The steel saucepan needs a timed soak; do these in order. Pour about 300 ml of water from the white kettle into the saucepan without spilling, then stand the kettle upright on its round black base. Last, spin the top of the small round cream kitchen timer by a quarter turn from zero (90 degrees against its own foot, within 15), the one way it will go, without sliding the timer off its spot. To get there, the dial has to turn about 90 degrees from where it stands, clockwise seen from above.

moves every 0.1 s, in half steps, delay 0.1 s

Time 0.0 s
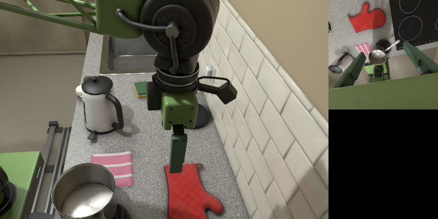C542 R511596333500600500512500401104e399535361

hold
B500498502
B500494506
B500488511
B500481517
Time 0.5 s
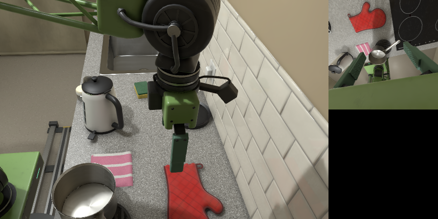C542 R512596333500600500514500401104e400535361

B500474523
B499468529
B498462534
B497457539
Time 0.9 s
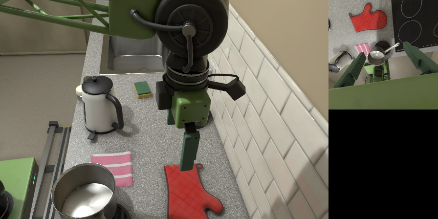C542 R516596334500600500521500402104e401535354

B496451543
B494446547
B491442550
B488438554
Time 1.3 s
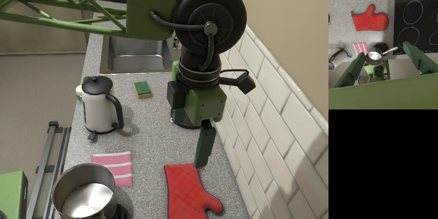C542 R520596336500600500533500406104e404535342

B485435557
B481432559
B477431560
B474431561
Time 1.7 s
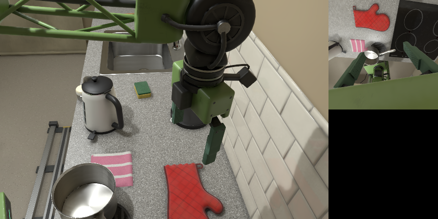C542 R521596337500600500549500413104e407535324

B471432561
B468433561
B466436561
B464439560
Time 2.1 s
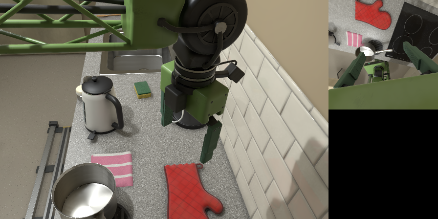C542 R518596336500600500564500423104e408535303

B462443558
B461447555
B462452552
B464457549
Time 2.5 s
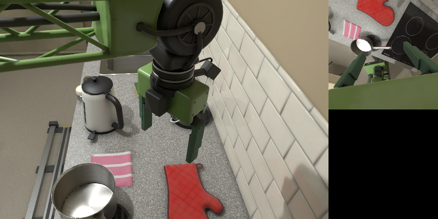C542 R509596334500600500576500435104e407535283

B465463545
B467468541
B471472537
B474477532
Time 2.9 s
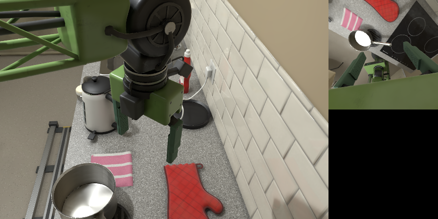C542 R499596332500600500584500445104e405535267

B478482526
B483486520
B487490515
B492494509
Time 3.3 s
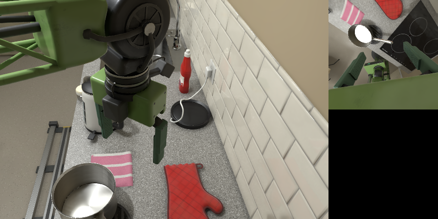C542 R493596331500600500587500452104e403535258

hold
hold
hold
hold
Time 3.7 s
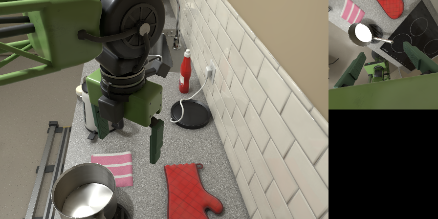C542 R491596331500600500588500452104e403535256

hold
R499500501500500500460
R495504512501500499460
R490508528503502497460
R481516551506504495460
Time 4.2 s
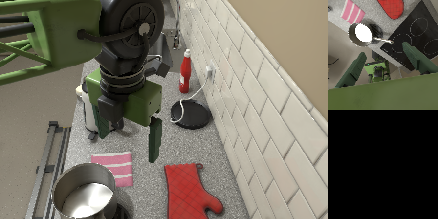C542 R491597332500600500588500452094e403535257

R473524572509506492469
R465534587510506491500
R461540591510504491500
R462546593510504491500
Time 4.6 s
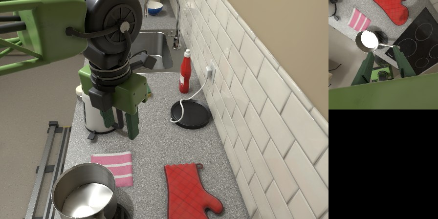C542 R486602346506600506586498449050e401535260

R461548591512506492500
R462550590512506492500
R461550588510504491500
R461552588509504492500
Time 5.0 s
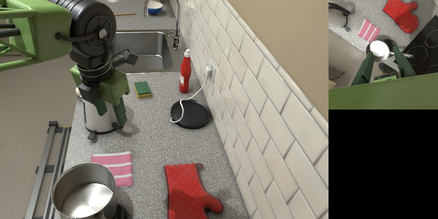C542 R478612365512598513584497446050e399536267

R464554589510504494500
R465556587510504494500
R464556586510504491500
R465560584510506491500
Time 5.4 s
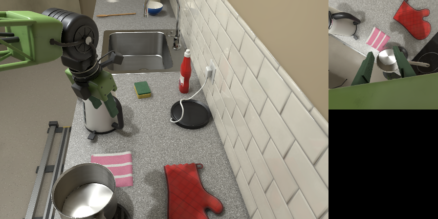C542 R470623384518597519582496443050e398538276

R467560583510506491500
R470562583512504492500
R471564582512504492500
R475566581510506491500
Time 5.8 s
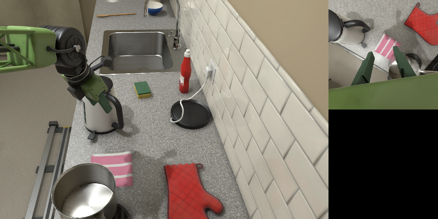C542 R462636402525594525579494439050e398542287

R478568581512506489500
R487570573513506488500
R495564561513506488500
R502550541510504494500
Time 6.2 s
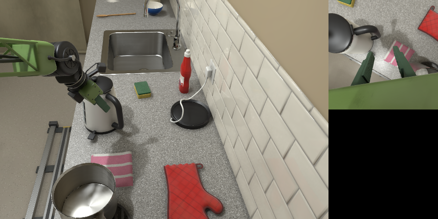C542 R458651418533589531576494435050e398548301

R506534522
R505514506
hold
R500500500
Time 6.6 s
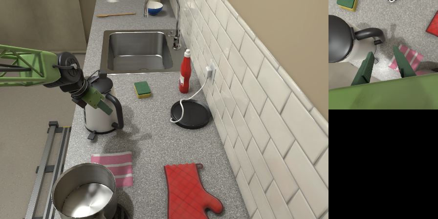C542 R458659424537587534575495434050e399551307

hold
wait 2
R508506509
R516514518
R524530527
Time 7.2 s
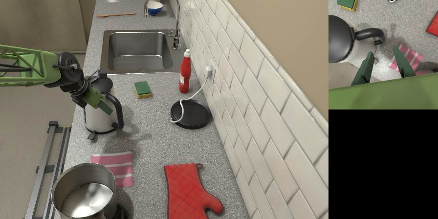C542 R459659425537587534575495434050e399551307

R527540530
R527548530
R525552526
R523552523
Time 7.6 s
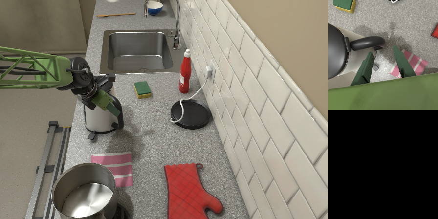C542 R464667431536587534575495434050e403557315

R523552520
R519544518
R516534512
R511522509
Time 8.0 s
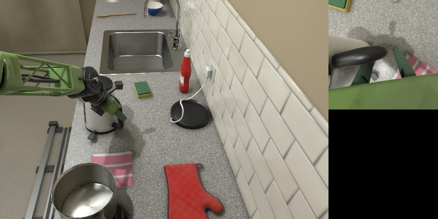C542 R469677435536587534575495434050e408563322

R507516505
R503508503
hold
hold
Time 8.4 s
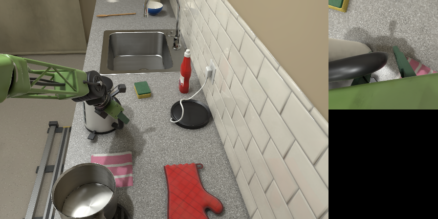C542 R471681437536587534575495434050e409565325

R500498500500500500460
R500500500500500500460
R500500500500500500460
R500500500500500500462
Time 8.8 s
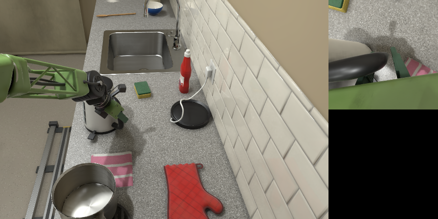C542 R471681437537587534575495434031e409565325

hold
hold
hold
R500496500
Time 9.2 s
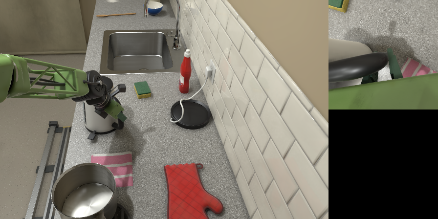C542 R471681437537587534575494434023e409565325

R500492500
R499486499
R499478499
R497470500
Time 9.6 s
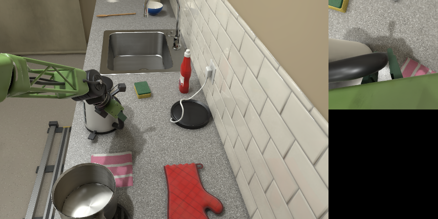C542 R471680437538587533575492434022e409565325

R496464501
R496460501
R494456500511500509500
R494464500
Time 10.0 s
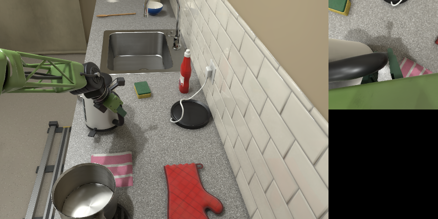C542 R471674437539586532574490434023e408564323

R494474500
R496488501507500507500
hold
R496492498508500509500
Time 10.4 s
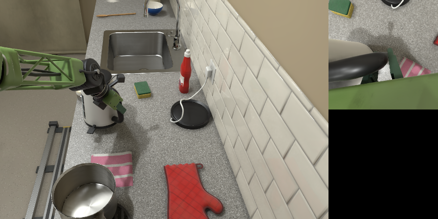C542 R471671437539586532575492434023e407562322

R494494500509500510500
hold
R494492500
hold
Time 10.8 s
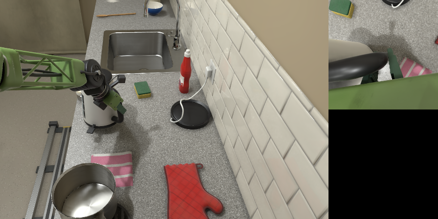C542 R471671437537587533575494434023e408562321

hold
R494492500509500508500
R493492501
hold
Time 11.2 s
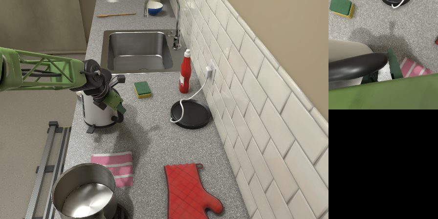C542 R471671437537586534575494434023e408562321

hold
hold
hold
R494484500
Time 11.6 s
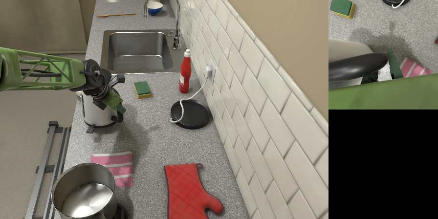C542 R471671437537586534575494434023e408562321

R496472498
R498452494
R499436490
R504420478508498509500
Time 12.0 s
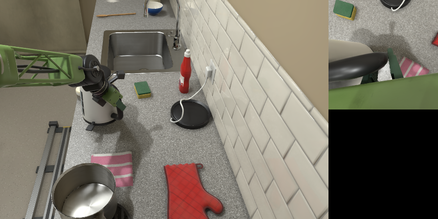C542 R471665436537586534575494434023e407560319

R512410465508494509500
R521406449507492507500
R526412439507492507500
R531424430505492506500
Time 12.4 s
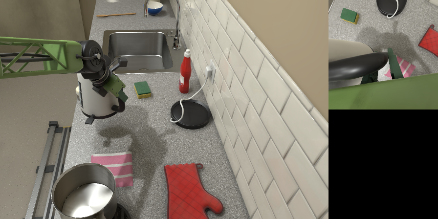C542 R475648428535586536577494437024e406554309

R536430423504492504500
R536436417501492501500
R536442414500490497500
R536446411499490496500
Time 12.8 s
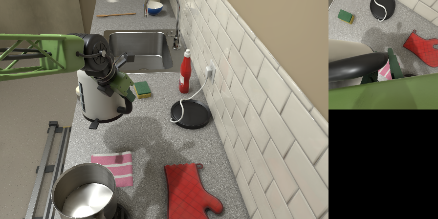C542 R483635411536586536581490442024e406547294

R538450407498492494500
R538454404495492494500
R537458406495492491500
R538464404494492490500
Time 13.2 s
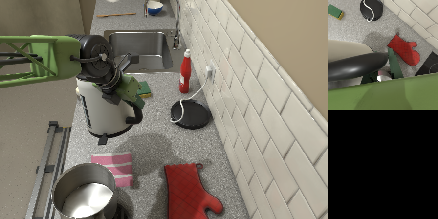C542 R493626392543584534583478449024e403541280

R537466400492492488500
R536472399492494485500
R534478397491494484500
R534484397490492482500
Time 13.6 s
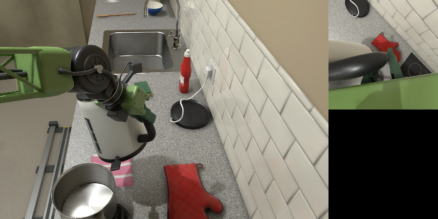C542 R501620371554579530581461457023e399536267

R533488396490494480500
R527496404490496477500
R518504417490496480500
R511510434491498481500
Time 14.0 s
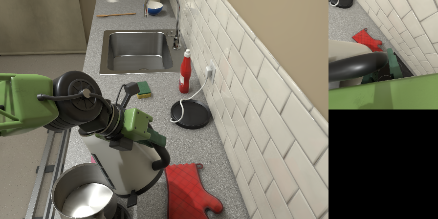C542 R509619350568569526573441466023e394533255

R505512445494498484500
R498518459494498487500
R497520463492500485500
R493524471491500484500
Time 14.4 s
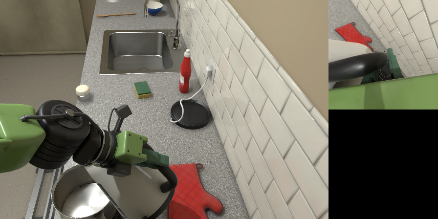C542 R511622339578558523562427472023e391532251

R489528475494500484500
R484536485493500483500
R478538493490502480500
R474522504490502480500
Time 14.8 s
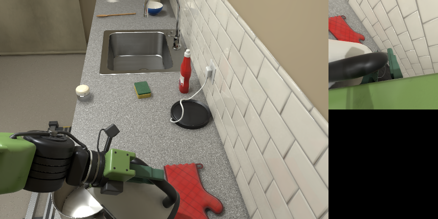C542 R509628335587545519548415478022e391532252

R471496510493500480500
R471480510494500481500
R475480511494500484500
R480482510495500488500
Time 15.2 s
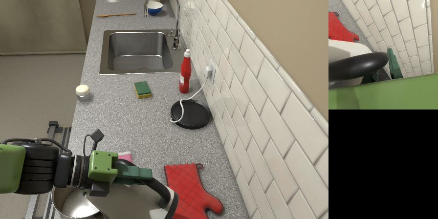C542 R504628336594531515534407484022e391533257

R483482507496500490500
R487486503496500490500
R491490502496500490500
hold
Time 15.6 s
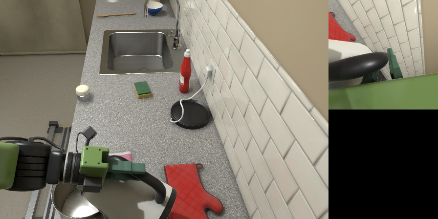C542 R501626338596525514526404488022e390533258

R497494500497500497500
hold
hold
R499494499500500497500
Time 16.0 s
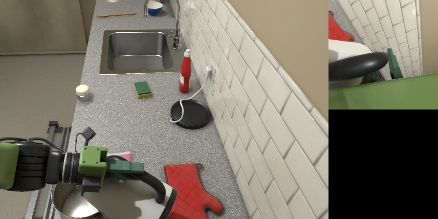C542 R501626338596523514525404489022e391533259

hold
hold
R494490502498500494500
R488486505495500491500
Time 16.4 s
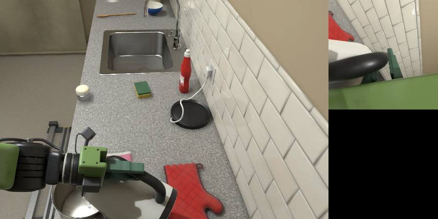C542 R500626338596522514524404489022e391533259

R484486506496500490500
R486486505498498491500
R486488505496498490500
R487488503496500490500
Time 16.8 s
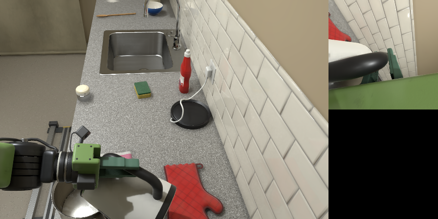C542 R498624339598517514518402492022e390533260

R491490502
hold
hold
R499494501497500497500
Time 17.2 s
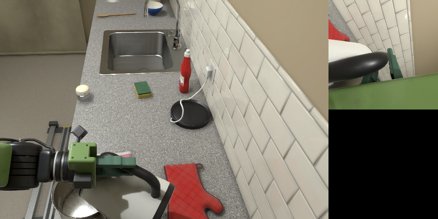C542 R496623339598514514515401493022e390533261

hold
R499494499499500496500
hold
hold
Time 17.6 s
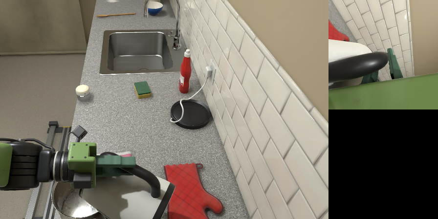C542 R496623339598513514514401494022e390533261

hold
hold
R500494500
R501494499
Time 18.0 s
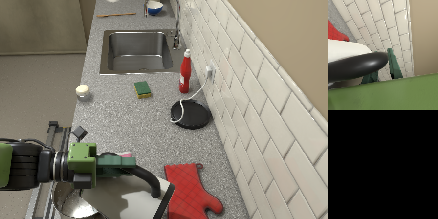C542 R496623339598513513514401494022e390533261

hold
hold
hold
hold
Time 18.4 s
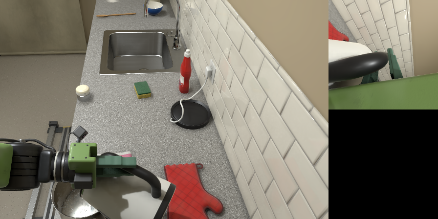C542 R497623339598513513514401494022e390533261

R497492500499500496500
R494490502498500494500
R494492502498500494500
R494492502
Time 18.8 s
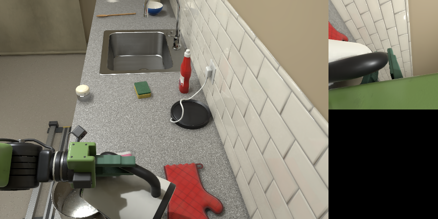C542 R496622340598512513512401495022e390533262

R493492501498500494500
R493490501
R496494501499500496500
hold
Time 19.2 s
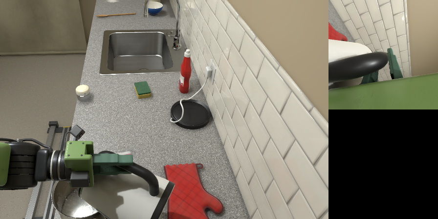C542 R495622340599510513511401496022e390534262

R500494500499500496500
hold
hold
hold
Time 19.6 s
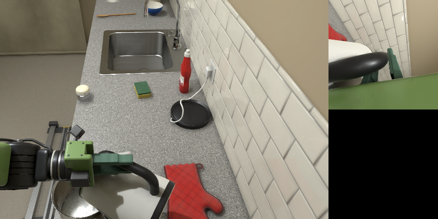C542 R495622340599509513510401496022e390534263

hold
R497494500499500496500
R493492501498500494500
R493492501498500494500
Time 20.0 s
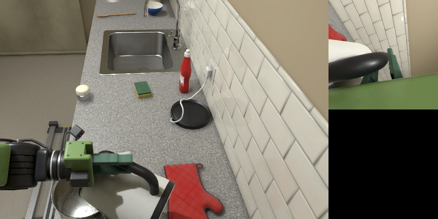C542 R495622340599509513509400496022e390534263

R493490501498500494500
R494492502498500494500
R493492504498500494500
hold
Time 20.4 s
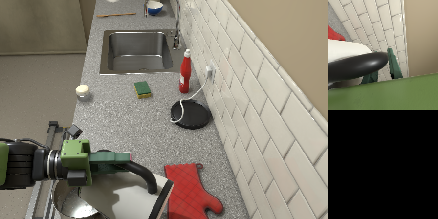C542 R493621341599507513507400498022e390534263

hold
hold
hold
hold
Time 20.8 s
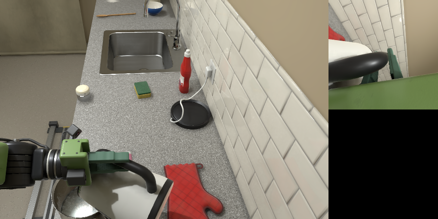C542 R493621341599506513506400498022e390534263

R497494500499500496500
R497492500
R496492501498500494500
R496492501
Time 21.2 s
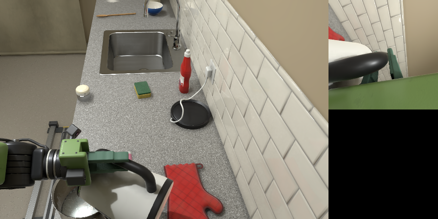C542 R493621341599505513506400498022e390534263

R496496501499500496500
R499494499
hold
hold
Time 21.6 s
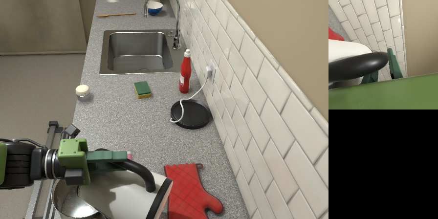C542 R492620341599504513505400498022e390534264

hold
hold
hold
R496494501499500496500
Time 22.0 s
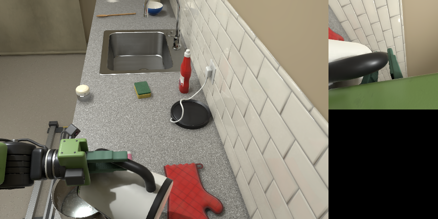C542 R492620341599504513505400498022e390534264

R496492501498500494500
R504496499500500497500
R516504494504500507500
R531514486507500517500
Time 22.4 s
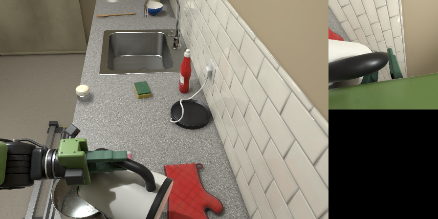C542 R493621341599505513505400497022e390534264

R541520480510500523500
R549526477511500528500
R548528479510500529500
R542528478511500530500
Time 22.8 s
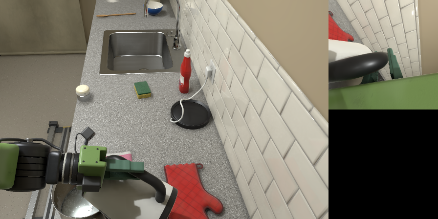C542 R502627337596525514527404489022e391533259

R541528483514500531500
R537520491514500531500
R537514499511502530500
R539512511512502529500
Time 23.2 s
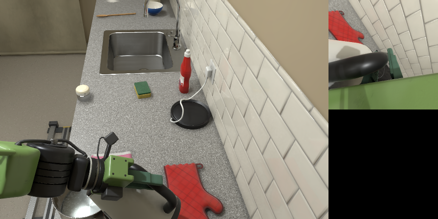C542 R510633335587546518549415480022e394533256

R544514522514504528500
R542514529513504526500
R538514533513506523500
R538514533511508522500
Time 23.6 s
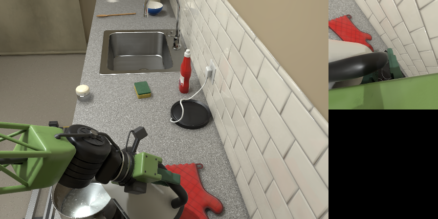C542 R519637340576562521565430471022e400535259

R539518538510508520500
R541520544511508522500
R543520548514512525500
R548526557515516526500
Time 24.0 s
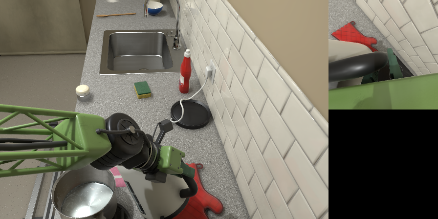C542 R528642349567572521573443461022e410538266

R553530565517518525500
R555532574518520524500
R555532577520522525500
R551534581520524525500
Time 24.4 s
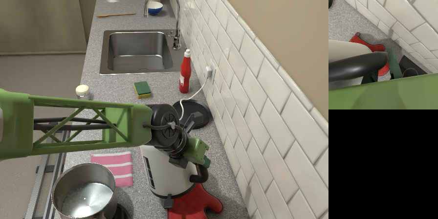C542 R540649363557580521574462445023e425546278

R549534582520524522500
R546534585522526518500
R543534585522528518500
R542534586520530517500
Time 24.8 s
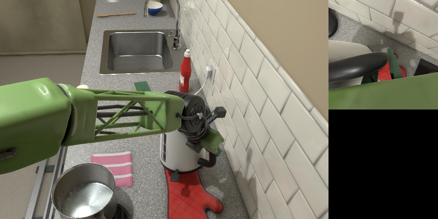C542 R551658381549585522566480428023e440558293

R539532589518532511500
R533528586515530508500
R525522577510528505500
R519518561507524502500
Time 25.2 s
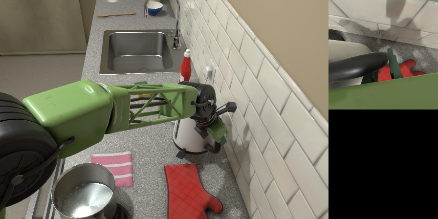C542 R559665399548586517549490413023e450573308

R511516549508518500500
R507514532510512502500
R503508516
R500504508
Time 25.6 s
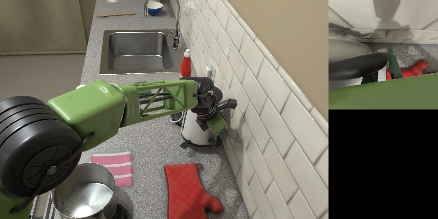C542 R562670407550586511537491408023e454583319

R498496504507500502500
R497492503508500503500
R496492501511500506500
R497492500512500505500
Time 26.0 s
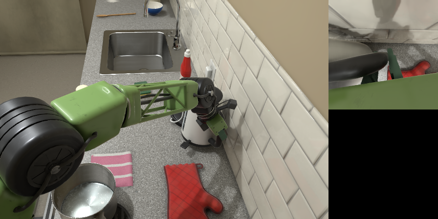C542 R562671408550586512538491408022e455584320

hold
hold
R496494501507500505500
hold
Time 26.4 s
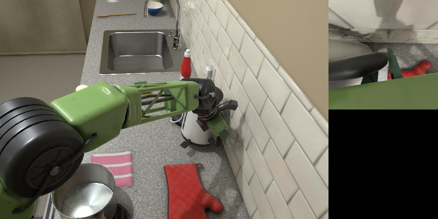C542 R562671408549586513537493408022e455583319

R497492500510500502500
R497492500510500502500
hold
hold
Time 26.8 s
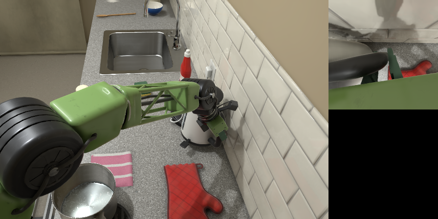C542 R562671408548586514538494407022e455583318

hold
R497494503
hold
hold
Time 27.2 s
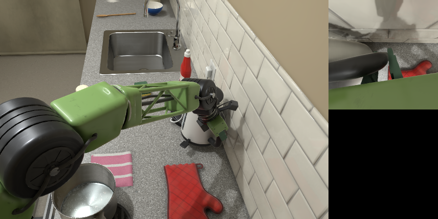C542 R562671408548586514537494407022e455583319

hold
hold
hold
hold
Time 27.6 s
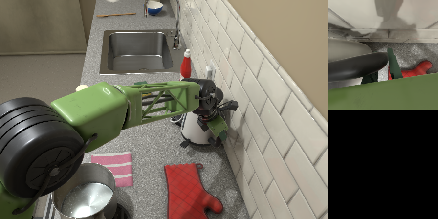C542 R562671408548586514538494407022e455583319

hold
hold
hold
hold
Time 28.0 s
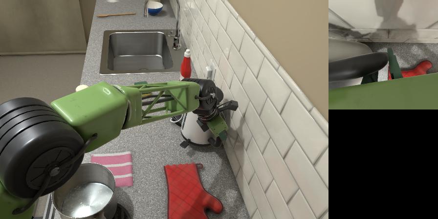C542 R562671408548586514537494407022e455583319

hold
hold
hold
hold
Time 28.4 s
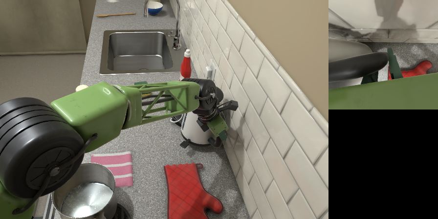C542 R562671408548586514537494407022e455583319

hold
hold
hold
hold
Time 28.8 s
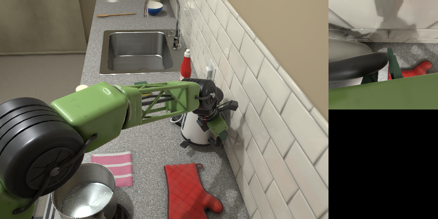C542 R562671408548586514537494407022e455583319

hold
hold
hold
hold
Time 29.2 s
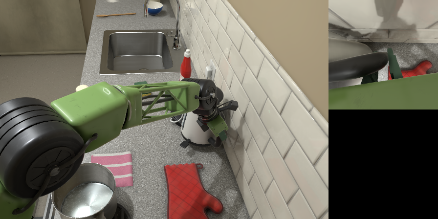C542 R562671408548586514537494407022e455583319

hold
hold
hold
hold
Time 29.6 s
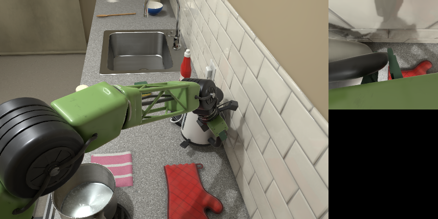C542 R562671408548586514537494407022e455583319

hold
hold
hold
hold
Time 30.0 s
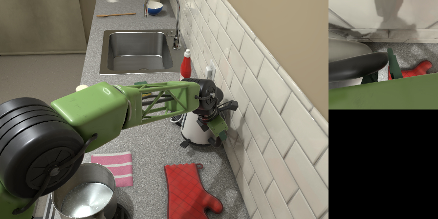C542 R562671408548586514537494407022e455583319

hold
hold
hold
hold
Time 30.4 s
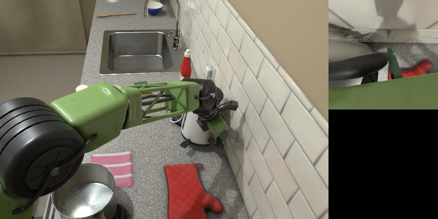C542 R562671408548586514537494407022e455583319

hold
hold
hold
hold
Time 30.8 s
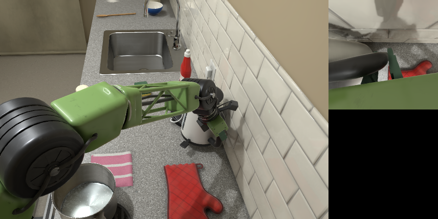C542 R562671408548586514537494407022e455583319

hold
hold
hold
hold
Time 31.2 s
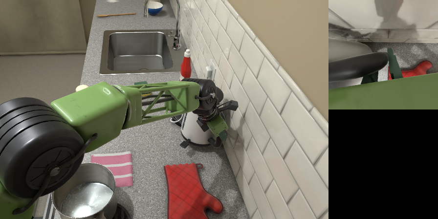C542 R562671408548586514537494407022e455583319

hold
hold
hold
hold
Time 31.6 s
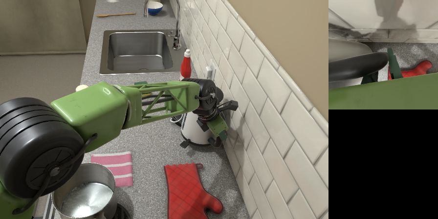C542 R562671408548586514537494407022e455583319

hold
hold
R497494508
R495498518508500503500
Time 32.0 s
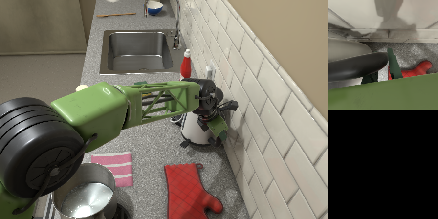C542 R562671408548586514537494407022e455583319

R491502535
R489504548
R487502557
R485502559508498503500
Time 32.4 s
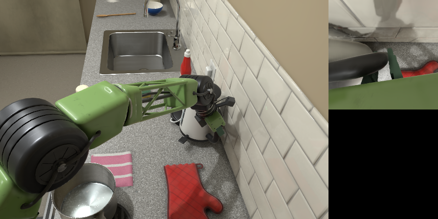C542 R561673416548587514537495407022e456587323

R487496560
R487496560
R488496559
R487494554
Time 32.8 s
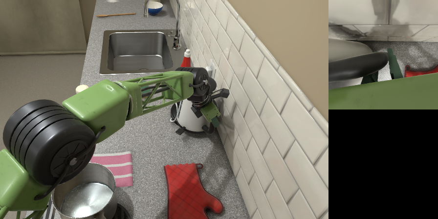C542 R559674428548587515538495408023e456594331

R489494550
R488492543
R492494536
R493492528508500503500
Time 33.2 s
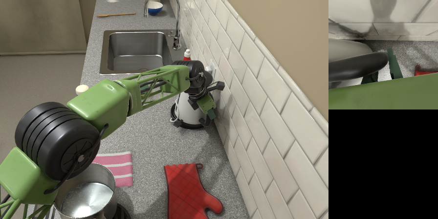C542 R557674438548587515538495408022e456602338

R494494524
R495494518
R495498512
R497502505
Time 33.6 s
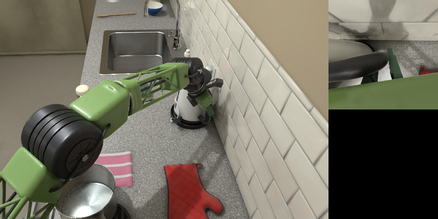C542 R556674442547587515538495408022e456606341

R497506503
R496506501
R496504501
R497500500
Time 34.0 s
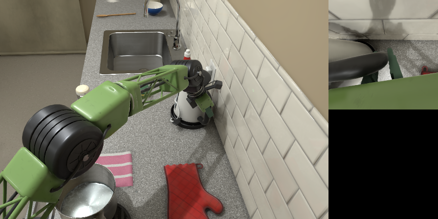C542 R556677442547587515538495408023e456607342

R499500501
R499500501505498503500
hold
hold
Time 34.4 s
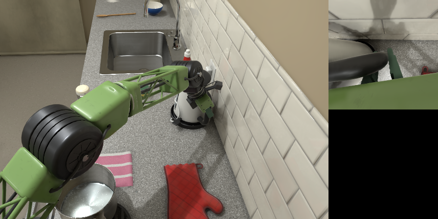C542 R556677442547587516538496408022e456606341

hold
hold
hold
hold
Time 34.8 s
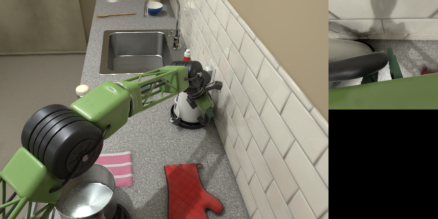C542 R556677442547587516538497408022e456606341

hold
hold
hold
hold
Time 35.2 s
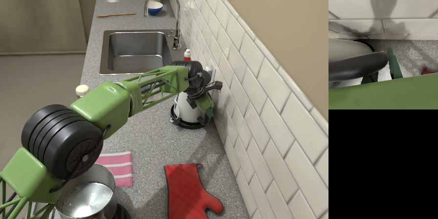C542 R556677442547587516538497408022e456606341

hold
hold
hold
hold
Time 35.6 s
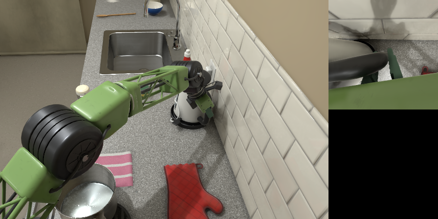C542 R556677442547587516538497408022e456606341

hold
hold
hold
hold
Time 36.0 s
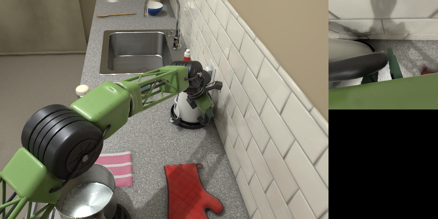C542 R556677442547587516538497408022e456606341

hold
hold
hold
hold
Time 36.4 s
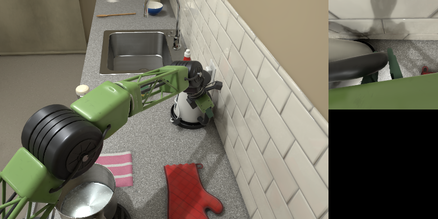C542 R556677442547587516538496408022e456606341

hold
hold
hold
hold
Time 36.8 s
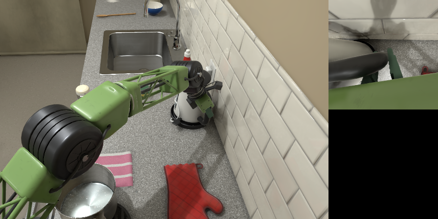C542 R556677442547587516538496408022e456606341

hold
hold
hold
hold
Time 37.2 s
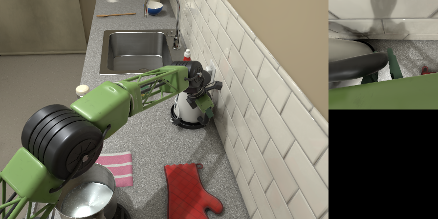C542 R556677442547587516538496408022e456606341

hold
hold
hold
hold
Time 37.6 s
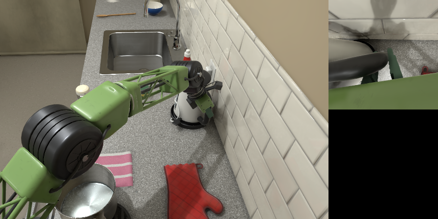C542 R556677442547587516538496408022e456606341

hold
hold
hold
hold
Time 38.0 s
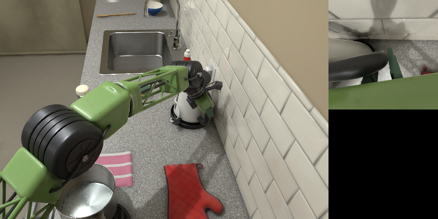C542 R556677442547587516538496408022e456606341

hold
hold
hold
hold
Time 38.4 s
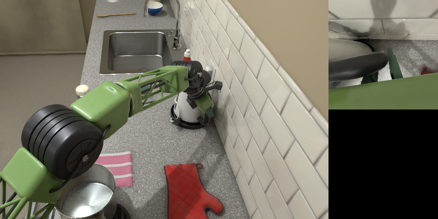C542 R556677442547587516538496408022e456606341

hold
hold
hold
hold
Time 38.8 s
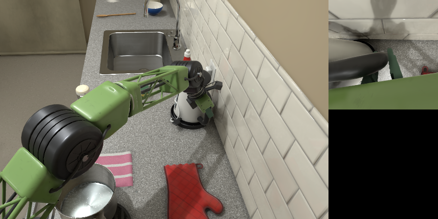C542 R556677442547587516538496408022e456606341

hold
hold
hold
hold
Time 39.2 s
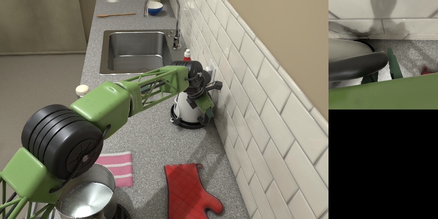C542 R556677442547587516538496408022e456606341

hold
hold
hold
hold
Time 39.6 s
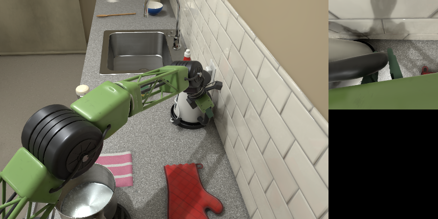C542 R556677442547587516538496408022e456606341

R499498501504500502500
R499496499
hold
hold
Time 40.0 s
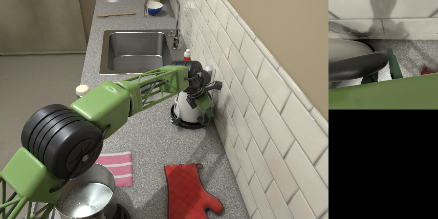C542 R556677442547587516538496408022e456606341

hold
hold
hold
hold
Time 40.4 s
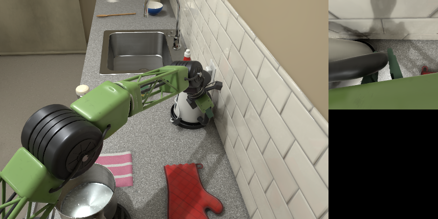C542 R556677442547587516538496408022e456606341

hold
hold
hold
hold
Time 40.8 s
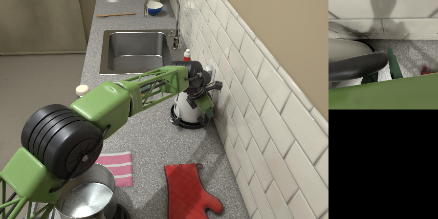C542 R556677442547587516538496408022e456606341

hold
R502496496
R502496493
hold
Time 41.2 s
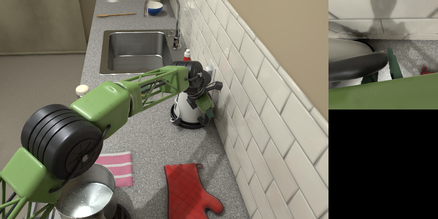C542 R556677441547587516538496408022e456606341

R500496500504500502500
hold
hold
hold
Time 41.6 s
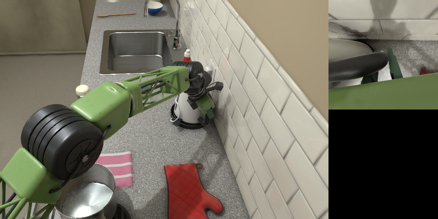C542 R556677441547587516539496408022e456605340

hold
hold
hold
hold
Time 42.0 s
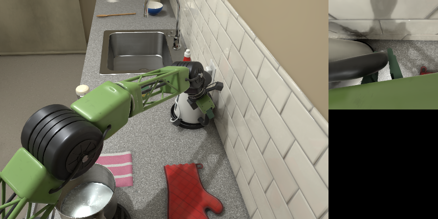C542 R556677441547587516539496408022e457605340

hold
hold
hold
hold
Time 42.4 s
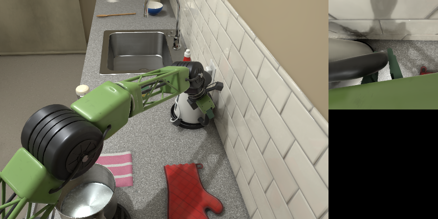C542 R556677441547587516539496408022e457605340

hold
hold
hold
hold
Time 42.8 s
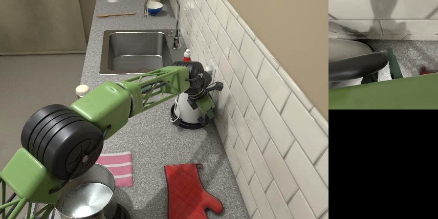C542 R556677441547587516539496408022e457605340

hold
hold
hold
hold
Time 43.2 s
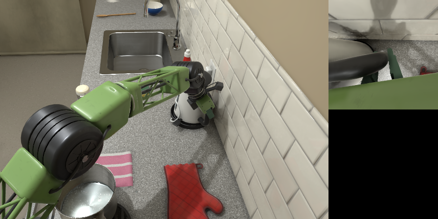C542 R556677441547587516539496408022e457605340

hold
hold
hold
hold
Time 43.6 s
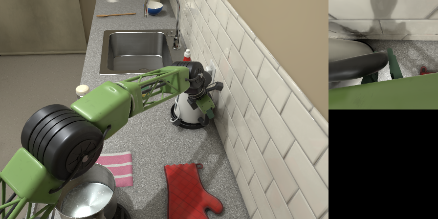C542 R556677441547587516539496408022e457605340

hold
hold
hold
hold
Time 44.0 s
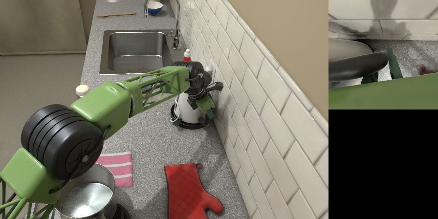C542 R556677441547587516539496408022e457605340

hold
hold
hold
hold
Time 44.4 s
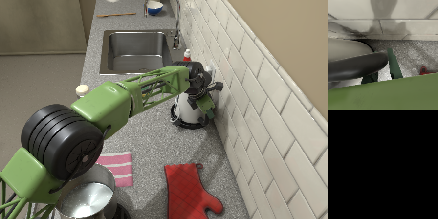C542 R556677441547587516539496408022e457605340

hold
hold
hold
hold
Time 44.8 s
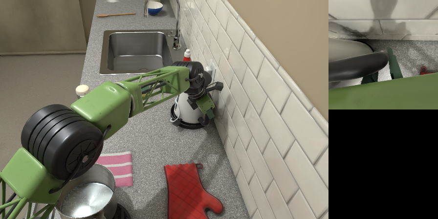C542 R556677441547587516539496408022e457605340

hold
hold
hold
hold
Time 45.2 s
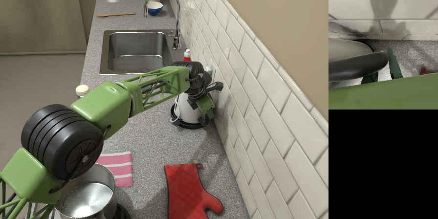C542 R556677441547587516539496408022e457605340

hold
hold
hold
hold
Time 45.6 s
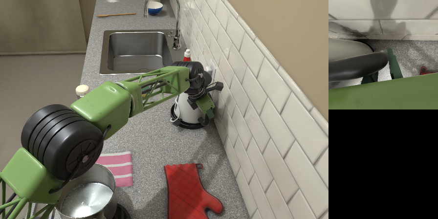C542 R556677441547587516539496408022e457605340

hold
hold
hold
hold
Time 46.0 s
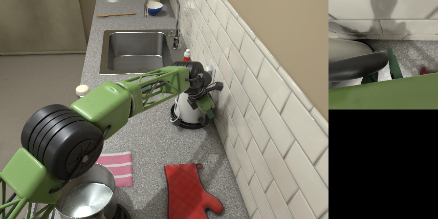C542 R556677441547587516539496408022e457605340

hold
hold
R499494501
R500502503496500498527
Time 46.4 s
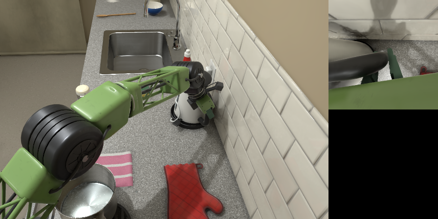C542 R556677441547587516539496408022e457605340

hold
R500504503
hold
R499502501
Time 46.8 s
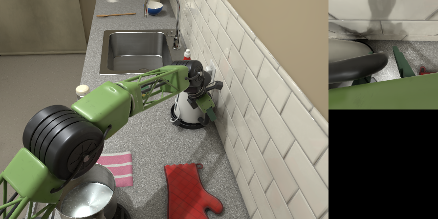C542 R557677441547587514538494408050e457607342

hold
R499498499
R496494498
R490484498
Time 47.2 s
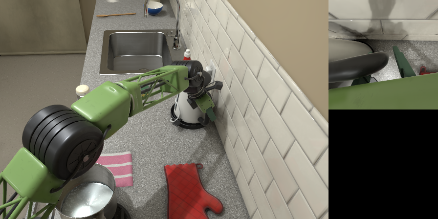C542 R556677441547587514539494408050e456606341

R480466496
R471448491
R462428488
R457416488
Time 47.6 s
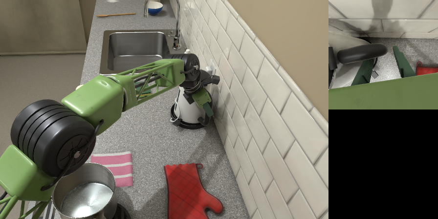C542 R551669440547587514539494408050e453601340

R461404492506504500500
R466400501510508502500
R461402510511508503500
R449410518511504503500
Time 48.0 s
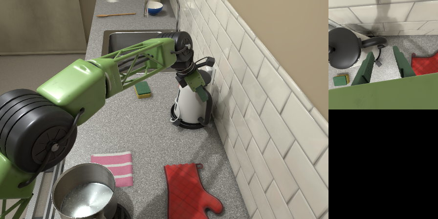C542 R543648439547586517535499406050e447591335

R435416523510502505500
R429428528508502506540
R419442535507502507500
R411450539507500507500
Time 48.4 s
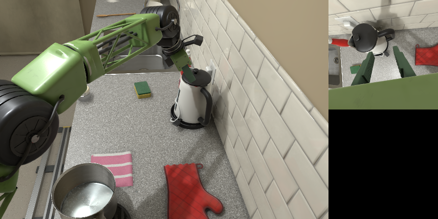C542 R529632444544587522533507406053e439585334

R407460540505498509500
R403470541502498509500
R403478544502498509500
R400486547501496510500
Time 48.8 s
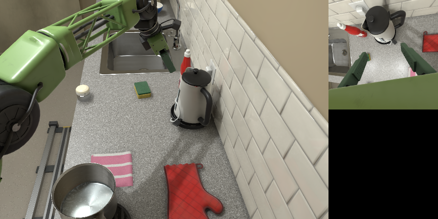C542 R509624453539589525533512406090e430583336

R400494544501496510500
R401500545501496510500
R400504544498494510500
R401510545498494510500
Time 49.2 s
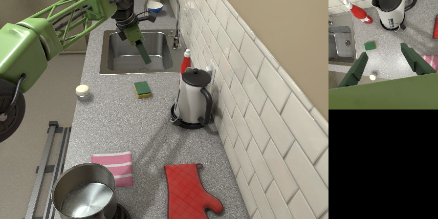C542 R488622462532591526535514408090e421583341

R400518547498496510500
R401520545498496510500
R403528544495496510500
R404534543495496510500
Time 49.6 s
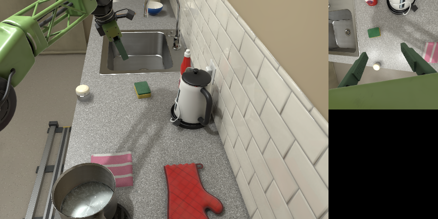C542 R466626472525593526538515409090e413586348

R405538544494496511500
R408542541494496511500
R411552542494496511500
R411554536494496511500
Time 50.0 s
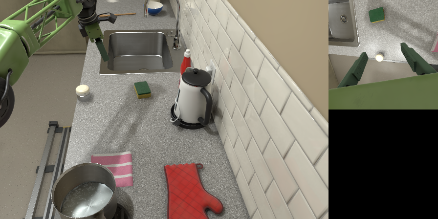C542 R446635481517596522539514409090e406593356

R419560535492498509500
R423568534491498511500
R426576531489498512500
R433582527488500511500
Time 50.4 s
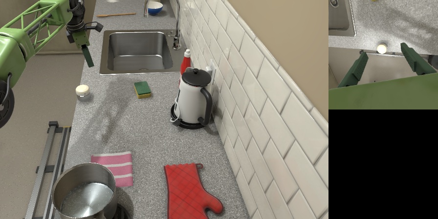C542 R429648488510598516540511409090e399602365

R442588522488502511500
R454592517485502510500
R467592511487502509500
R475590508487502506500
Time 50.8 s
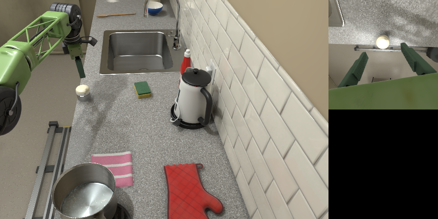C542 R418667492502600506538505408090e396616375

R489562499490500504500
R497540500
R499518499499500501500
R499502499
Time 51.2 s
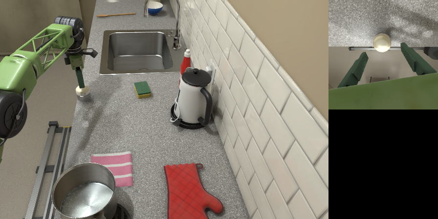C542 R415679493500600500538500407090e395624379

hold
hold
hold
hold
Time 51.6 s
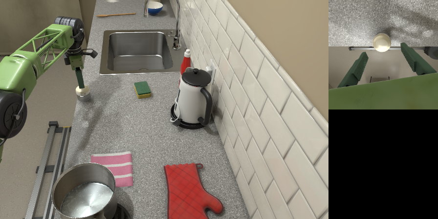C542 R415679493500600500538500407090e395624379

hold
hold
hold
R501502501
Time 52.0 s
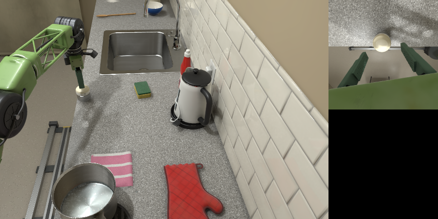C542 R415679493500600500538500407090e395624379

hold
hold
hold
hold
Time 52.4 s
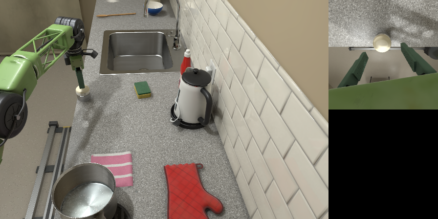C542 R415679493500600500538500407090e395624379

hold
hold
hold
hold
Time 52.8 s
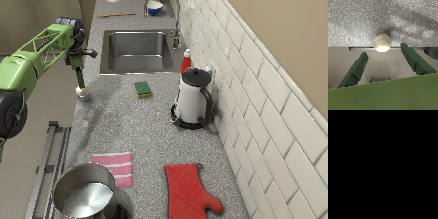C542 R415679493500600500538500407090e395624379

hold
hold
hold
hold
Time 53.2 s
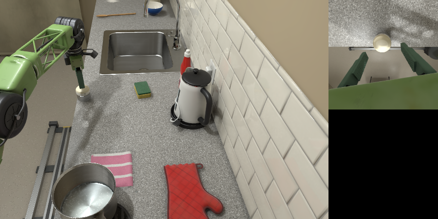C542 R415679493500600500538500407090e395624379

hold
hold
hold
hold
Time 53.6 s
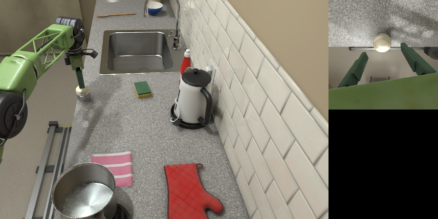C542 R415679493500600500538500407090e395624379

hold
hold
hold
hold
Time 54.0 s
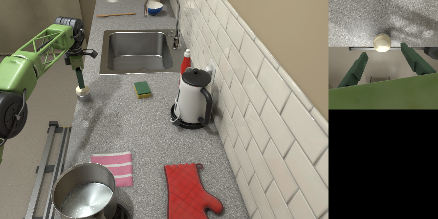C542 R415679493500600500538500407090e395624379

hold
hold
hold
hold
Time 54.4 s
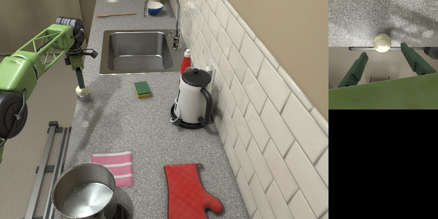C542 R415679493500600500538500407090e395624379

hold
hold
hold
hold
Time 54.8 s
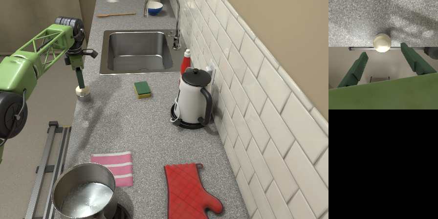C542 R415679493500600500538500407090e395624379

hold
hold
hold
hold
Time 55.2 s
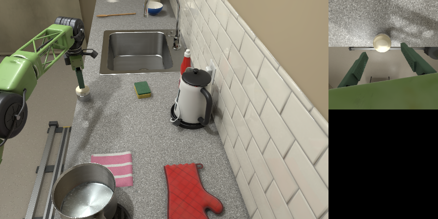C542 R415679493500600500538500407090e395624379

hold
hold
hold
hold
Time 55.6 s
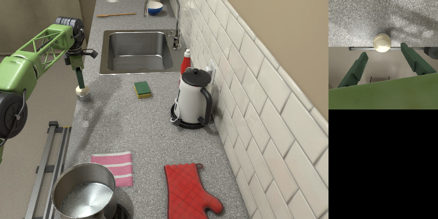C542 R415679493500600500538500407090e395624379

hold
hold
hold
hold
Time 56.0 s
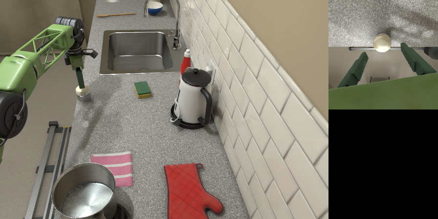C542 R415679493500600500538500407090e395624379

hold
hold
hold
hold
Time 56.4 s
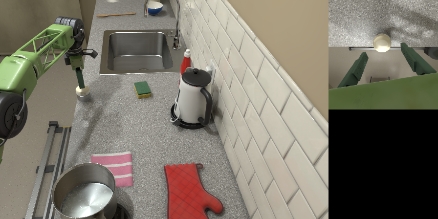C542 R415679493500600500538500407090e395624379

hold
hold
hold
hold
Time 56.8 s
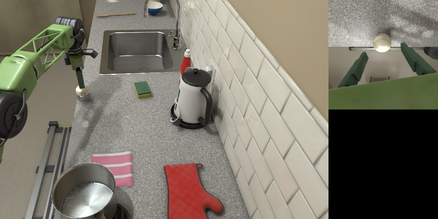C542 R415679493500600500538500407090e395624379

hold
hold
hold
hold
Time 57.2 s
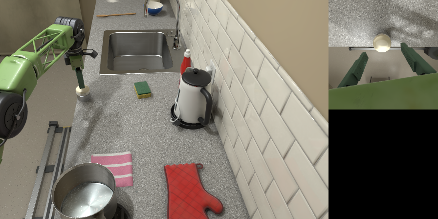C542 R415679493500600500538500407090e395624379

hold
hold
hold
hold
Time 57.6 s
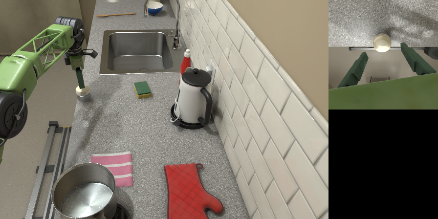C542 R415679493500600500538500407090e395624379

hold
hold
hold
hold
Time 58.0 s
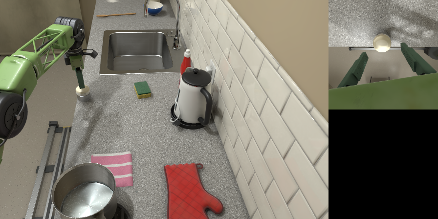C542 R415679493500600500538500407090e395624379

hold
hold
hold
hold
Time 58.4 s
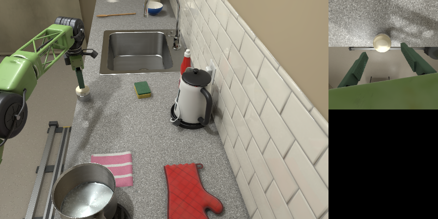C542 R415679493500600500538500407090e395624379

hold
hold
hold
hold
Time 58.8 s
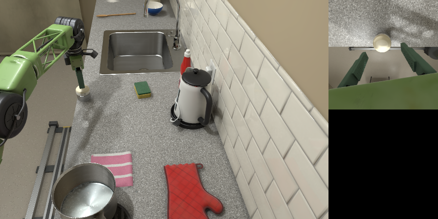C542 R415679493500600500538500407090e395624379

hold
hold
hold
hold
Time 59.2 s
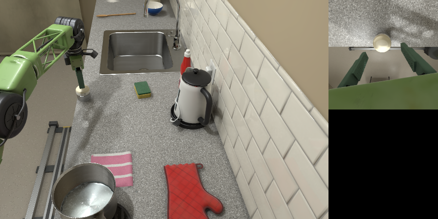C542 R415679493500600500538500407090e395624379

hold
hold
hold
hold
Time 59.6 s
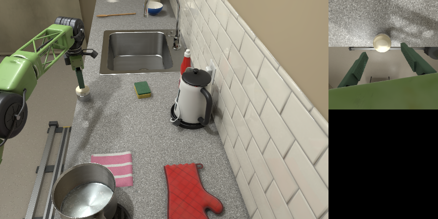C542 R415679493500600500538500407090e395624379

hold
hold
hold
hold
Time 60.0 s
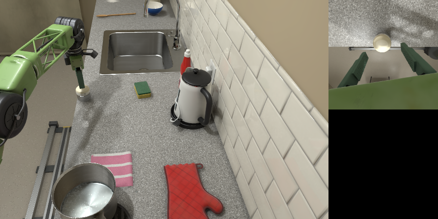C542 R415679493500600500538500407090e395624379

hold
hold
hold
hold
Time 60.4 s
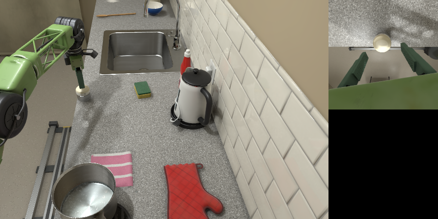C542 R415679493500600500538500407090e395624379

hold
hold
hold
hold
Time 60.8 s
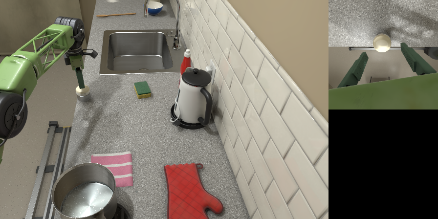C542 R415679493500600500538500407090e395624379

hold
hold
hold
hold
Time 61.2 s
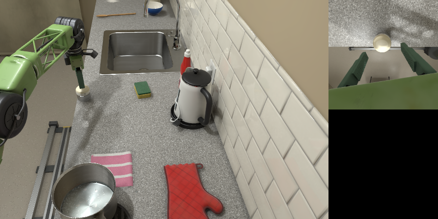C542 R415679493500600500538500407090e395624379

hold
hold
hold
hold
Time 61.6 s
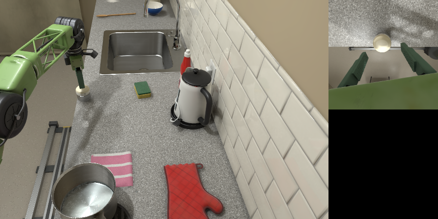C542 R415679493500600500538500407090e395624379

hold
hold
hold
hold
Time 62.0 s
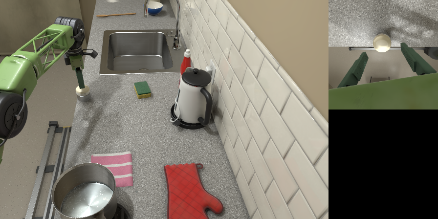C542 R415679493500600500538500407090e395624379

hold
hold
R500508500
R500520503
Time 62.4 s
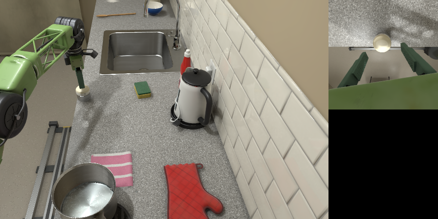C542 R415680493500600500538500407090e395624379

R501534504
R501544504
R500544503
R499540501
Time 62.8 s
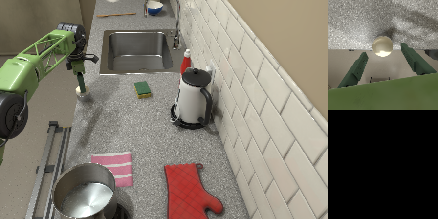C542 R415687494500600500538500407090e395625380

R500530500
R500518500
R500508500
hold
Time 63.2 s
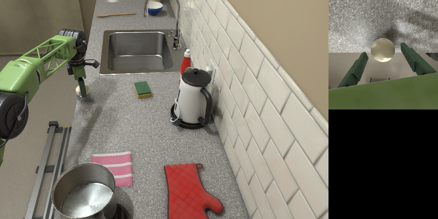C542 R415693494500600500538500407090e395625380

hold
R500498500500500500463
hold
R500500500
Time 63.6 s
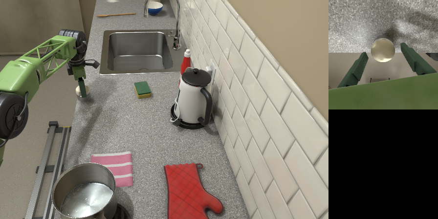C542 R415693494500600500538500407087e395625380

hold
hold
hold
hold
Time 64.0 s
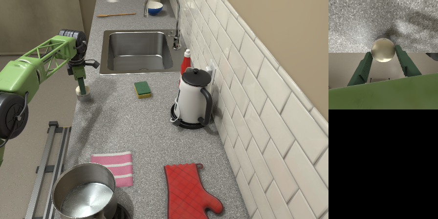C542 R415693494500600500538500407061e395625380

R500506500
R500512500500500500490
R500516500
R500518500500502500500
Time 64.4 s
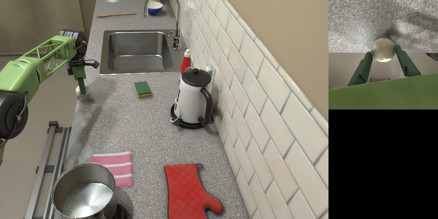C542 R415693494500600500538500407060e395625380

R500518500500518500500
R500518500499538501500
R500518500499558501500
R500518500500574500500
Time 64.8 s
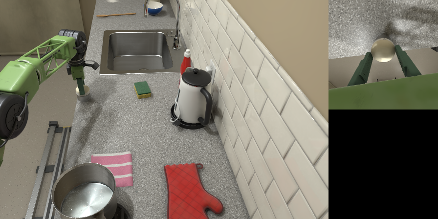C542 R415693494500600500520500402060e395626380

R500518500500582500500
R500518500500584500500
R500518500500586500500
R500518500500586500500
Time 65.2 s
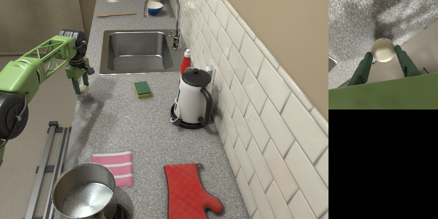C542 R415693494500600500462500407060e395626380

R500518500500584500500
R500518500500584500500
R500518500500574500500
R500518500500558500500
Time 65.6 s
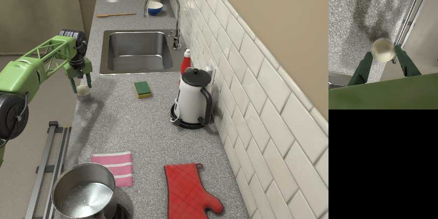C542 R416693494500600500416500446060e395626380

R500518500500538500500
hold
R497518500
hold
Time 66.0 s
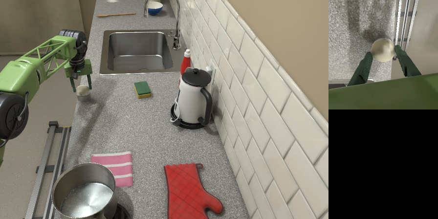C542 R416693494500600500406500465060e395626380

hold
hold
hold
hold
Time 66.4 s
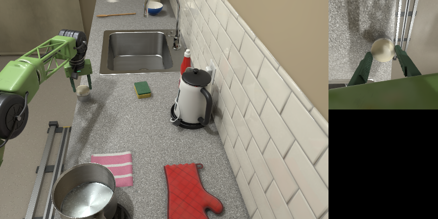C542 R416693494500600501406500465060e395625380

R499510501
R499502501500500500530
hold
R499500499
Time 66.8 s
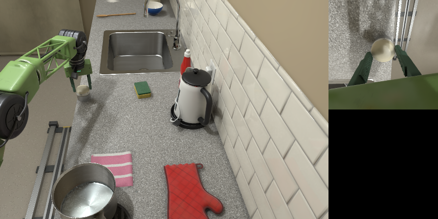C542 R415693494500600501406500465060e395625380

hold
R500500500
hold
hold
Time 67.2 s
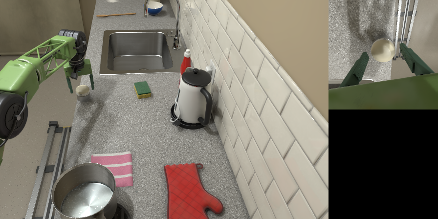C542 R415693494500600501406500465090e395625380

hold
R500498500
R500488500
R500474500
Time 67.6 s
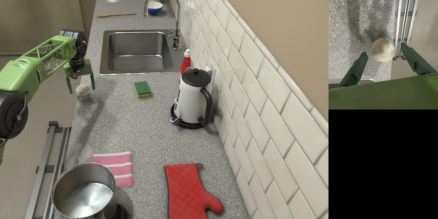C542 R415692494500600501406500465090e395625380

R499448496
R498428491
R496416480
R495418470
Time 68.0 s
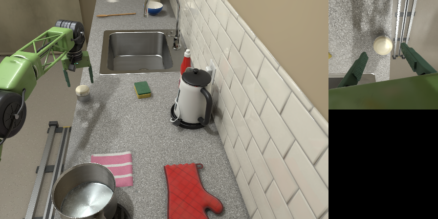C542 R415680493500600501406500465090e395623379

R490424453
R488434441
R488446438
R491460444
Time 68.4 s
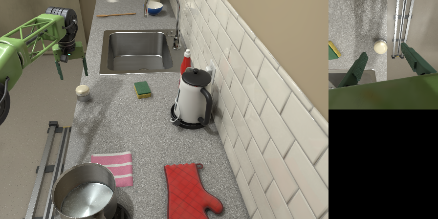C542 R413665482500600501406500465090e393607370

R493474458
R495482473
hold
hold
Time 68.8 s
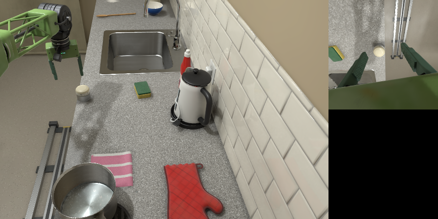C542 R412660474500600501406500465090e392594360

hold
hold
hold
hold
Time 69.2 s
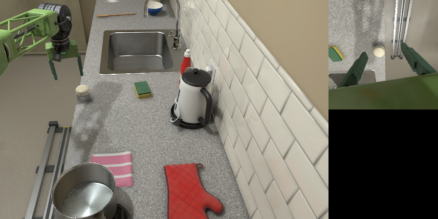C542 R412660474500600501406500465090e392594360

hold
hold
hold
hold
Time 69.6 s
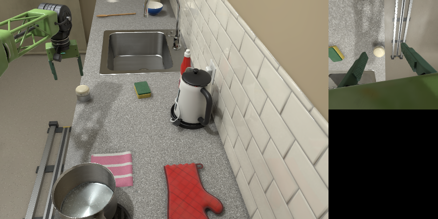C542 R412660474500600501406500465090e392594360

hold
hold
hold
hold
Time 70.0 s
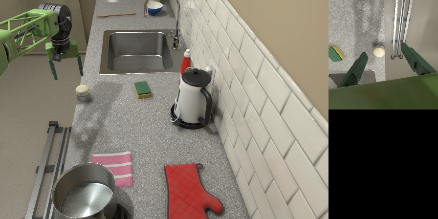C542 R412660474500600501406500465090e392594360

hold
hold
hold
hold
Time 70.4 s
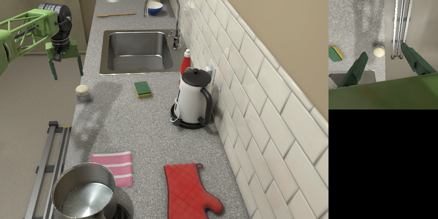C542 R412660474500600501406500465090e392594360

hold
hold
hold
hold
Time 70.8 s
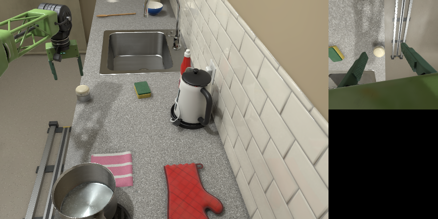C542 R412660474500600501406500465090e392594360

hold
hold
hold
hold
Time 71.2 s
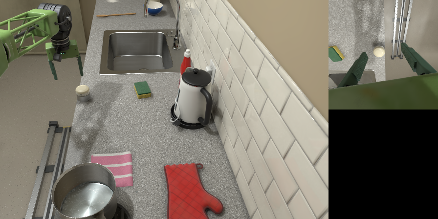C542 R412660474500600501406500465090e392594360

hold
hold
hold
hold
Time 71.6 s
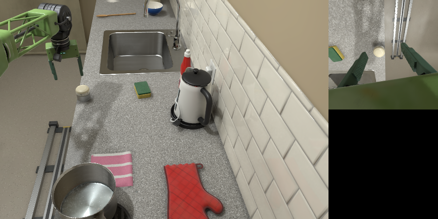C542 R412660474500600501406500465090e392594360

hold
hold
hold
hold
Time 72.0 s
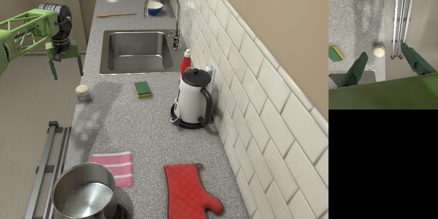C542 R412660474500600501406500465090e392594360

hold
hold
hold
hold
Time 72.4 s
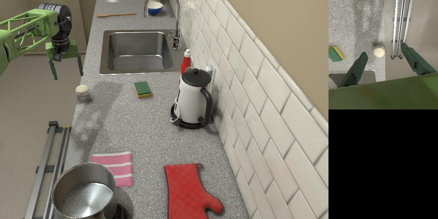C542 R412660474500600501406500465090e392594360

done
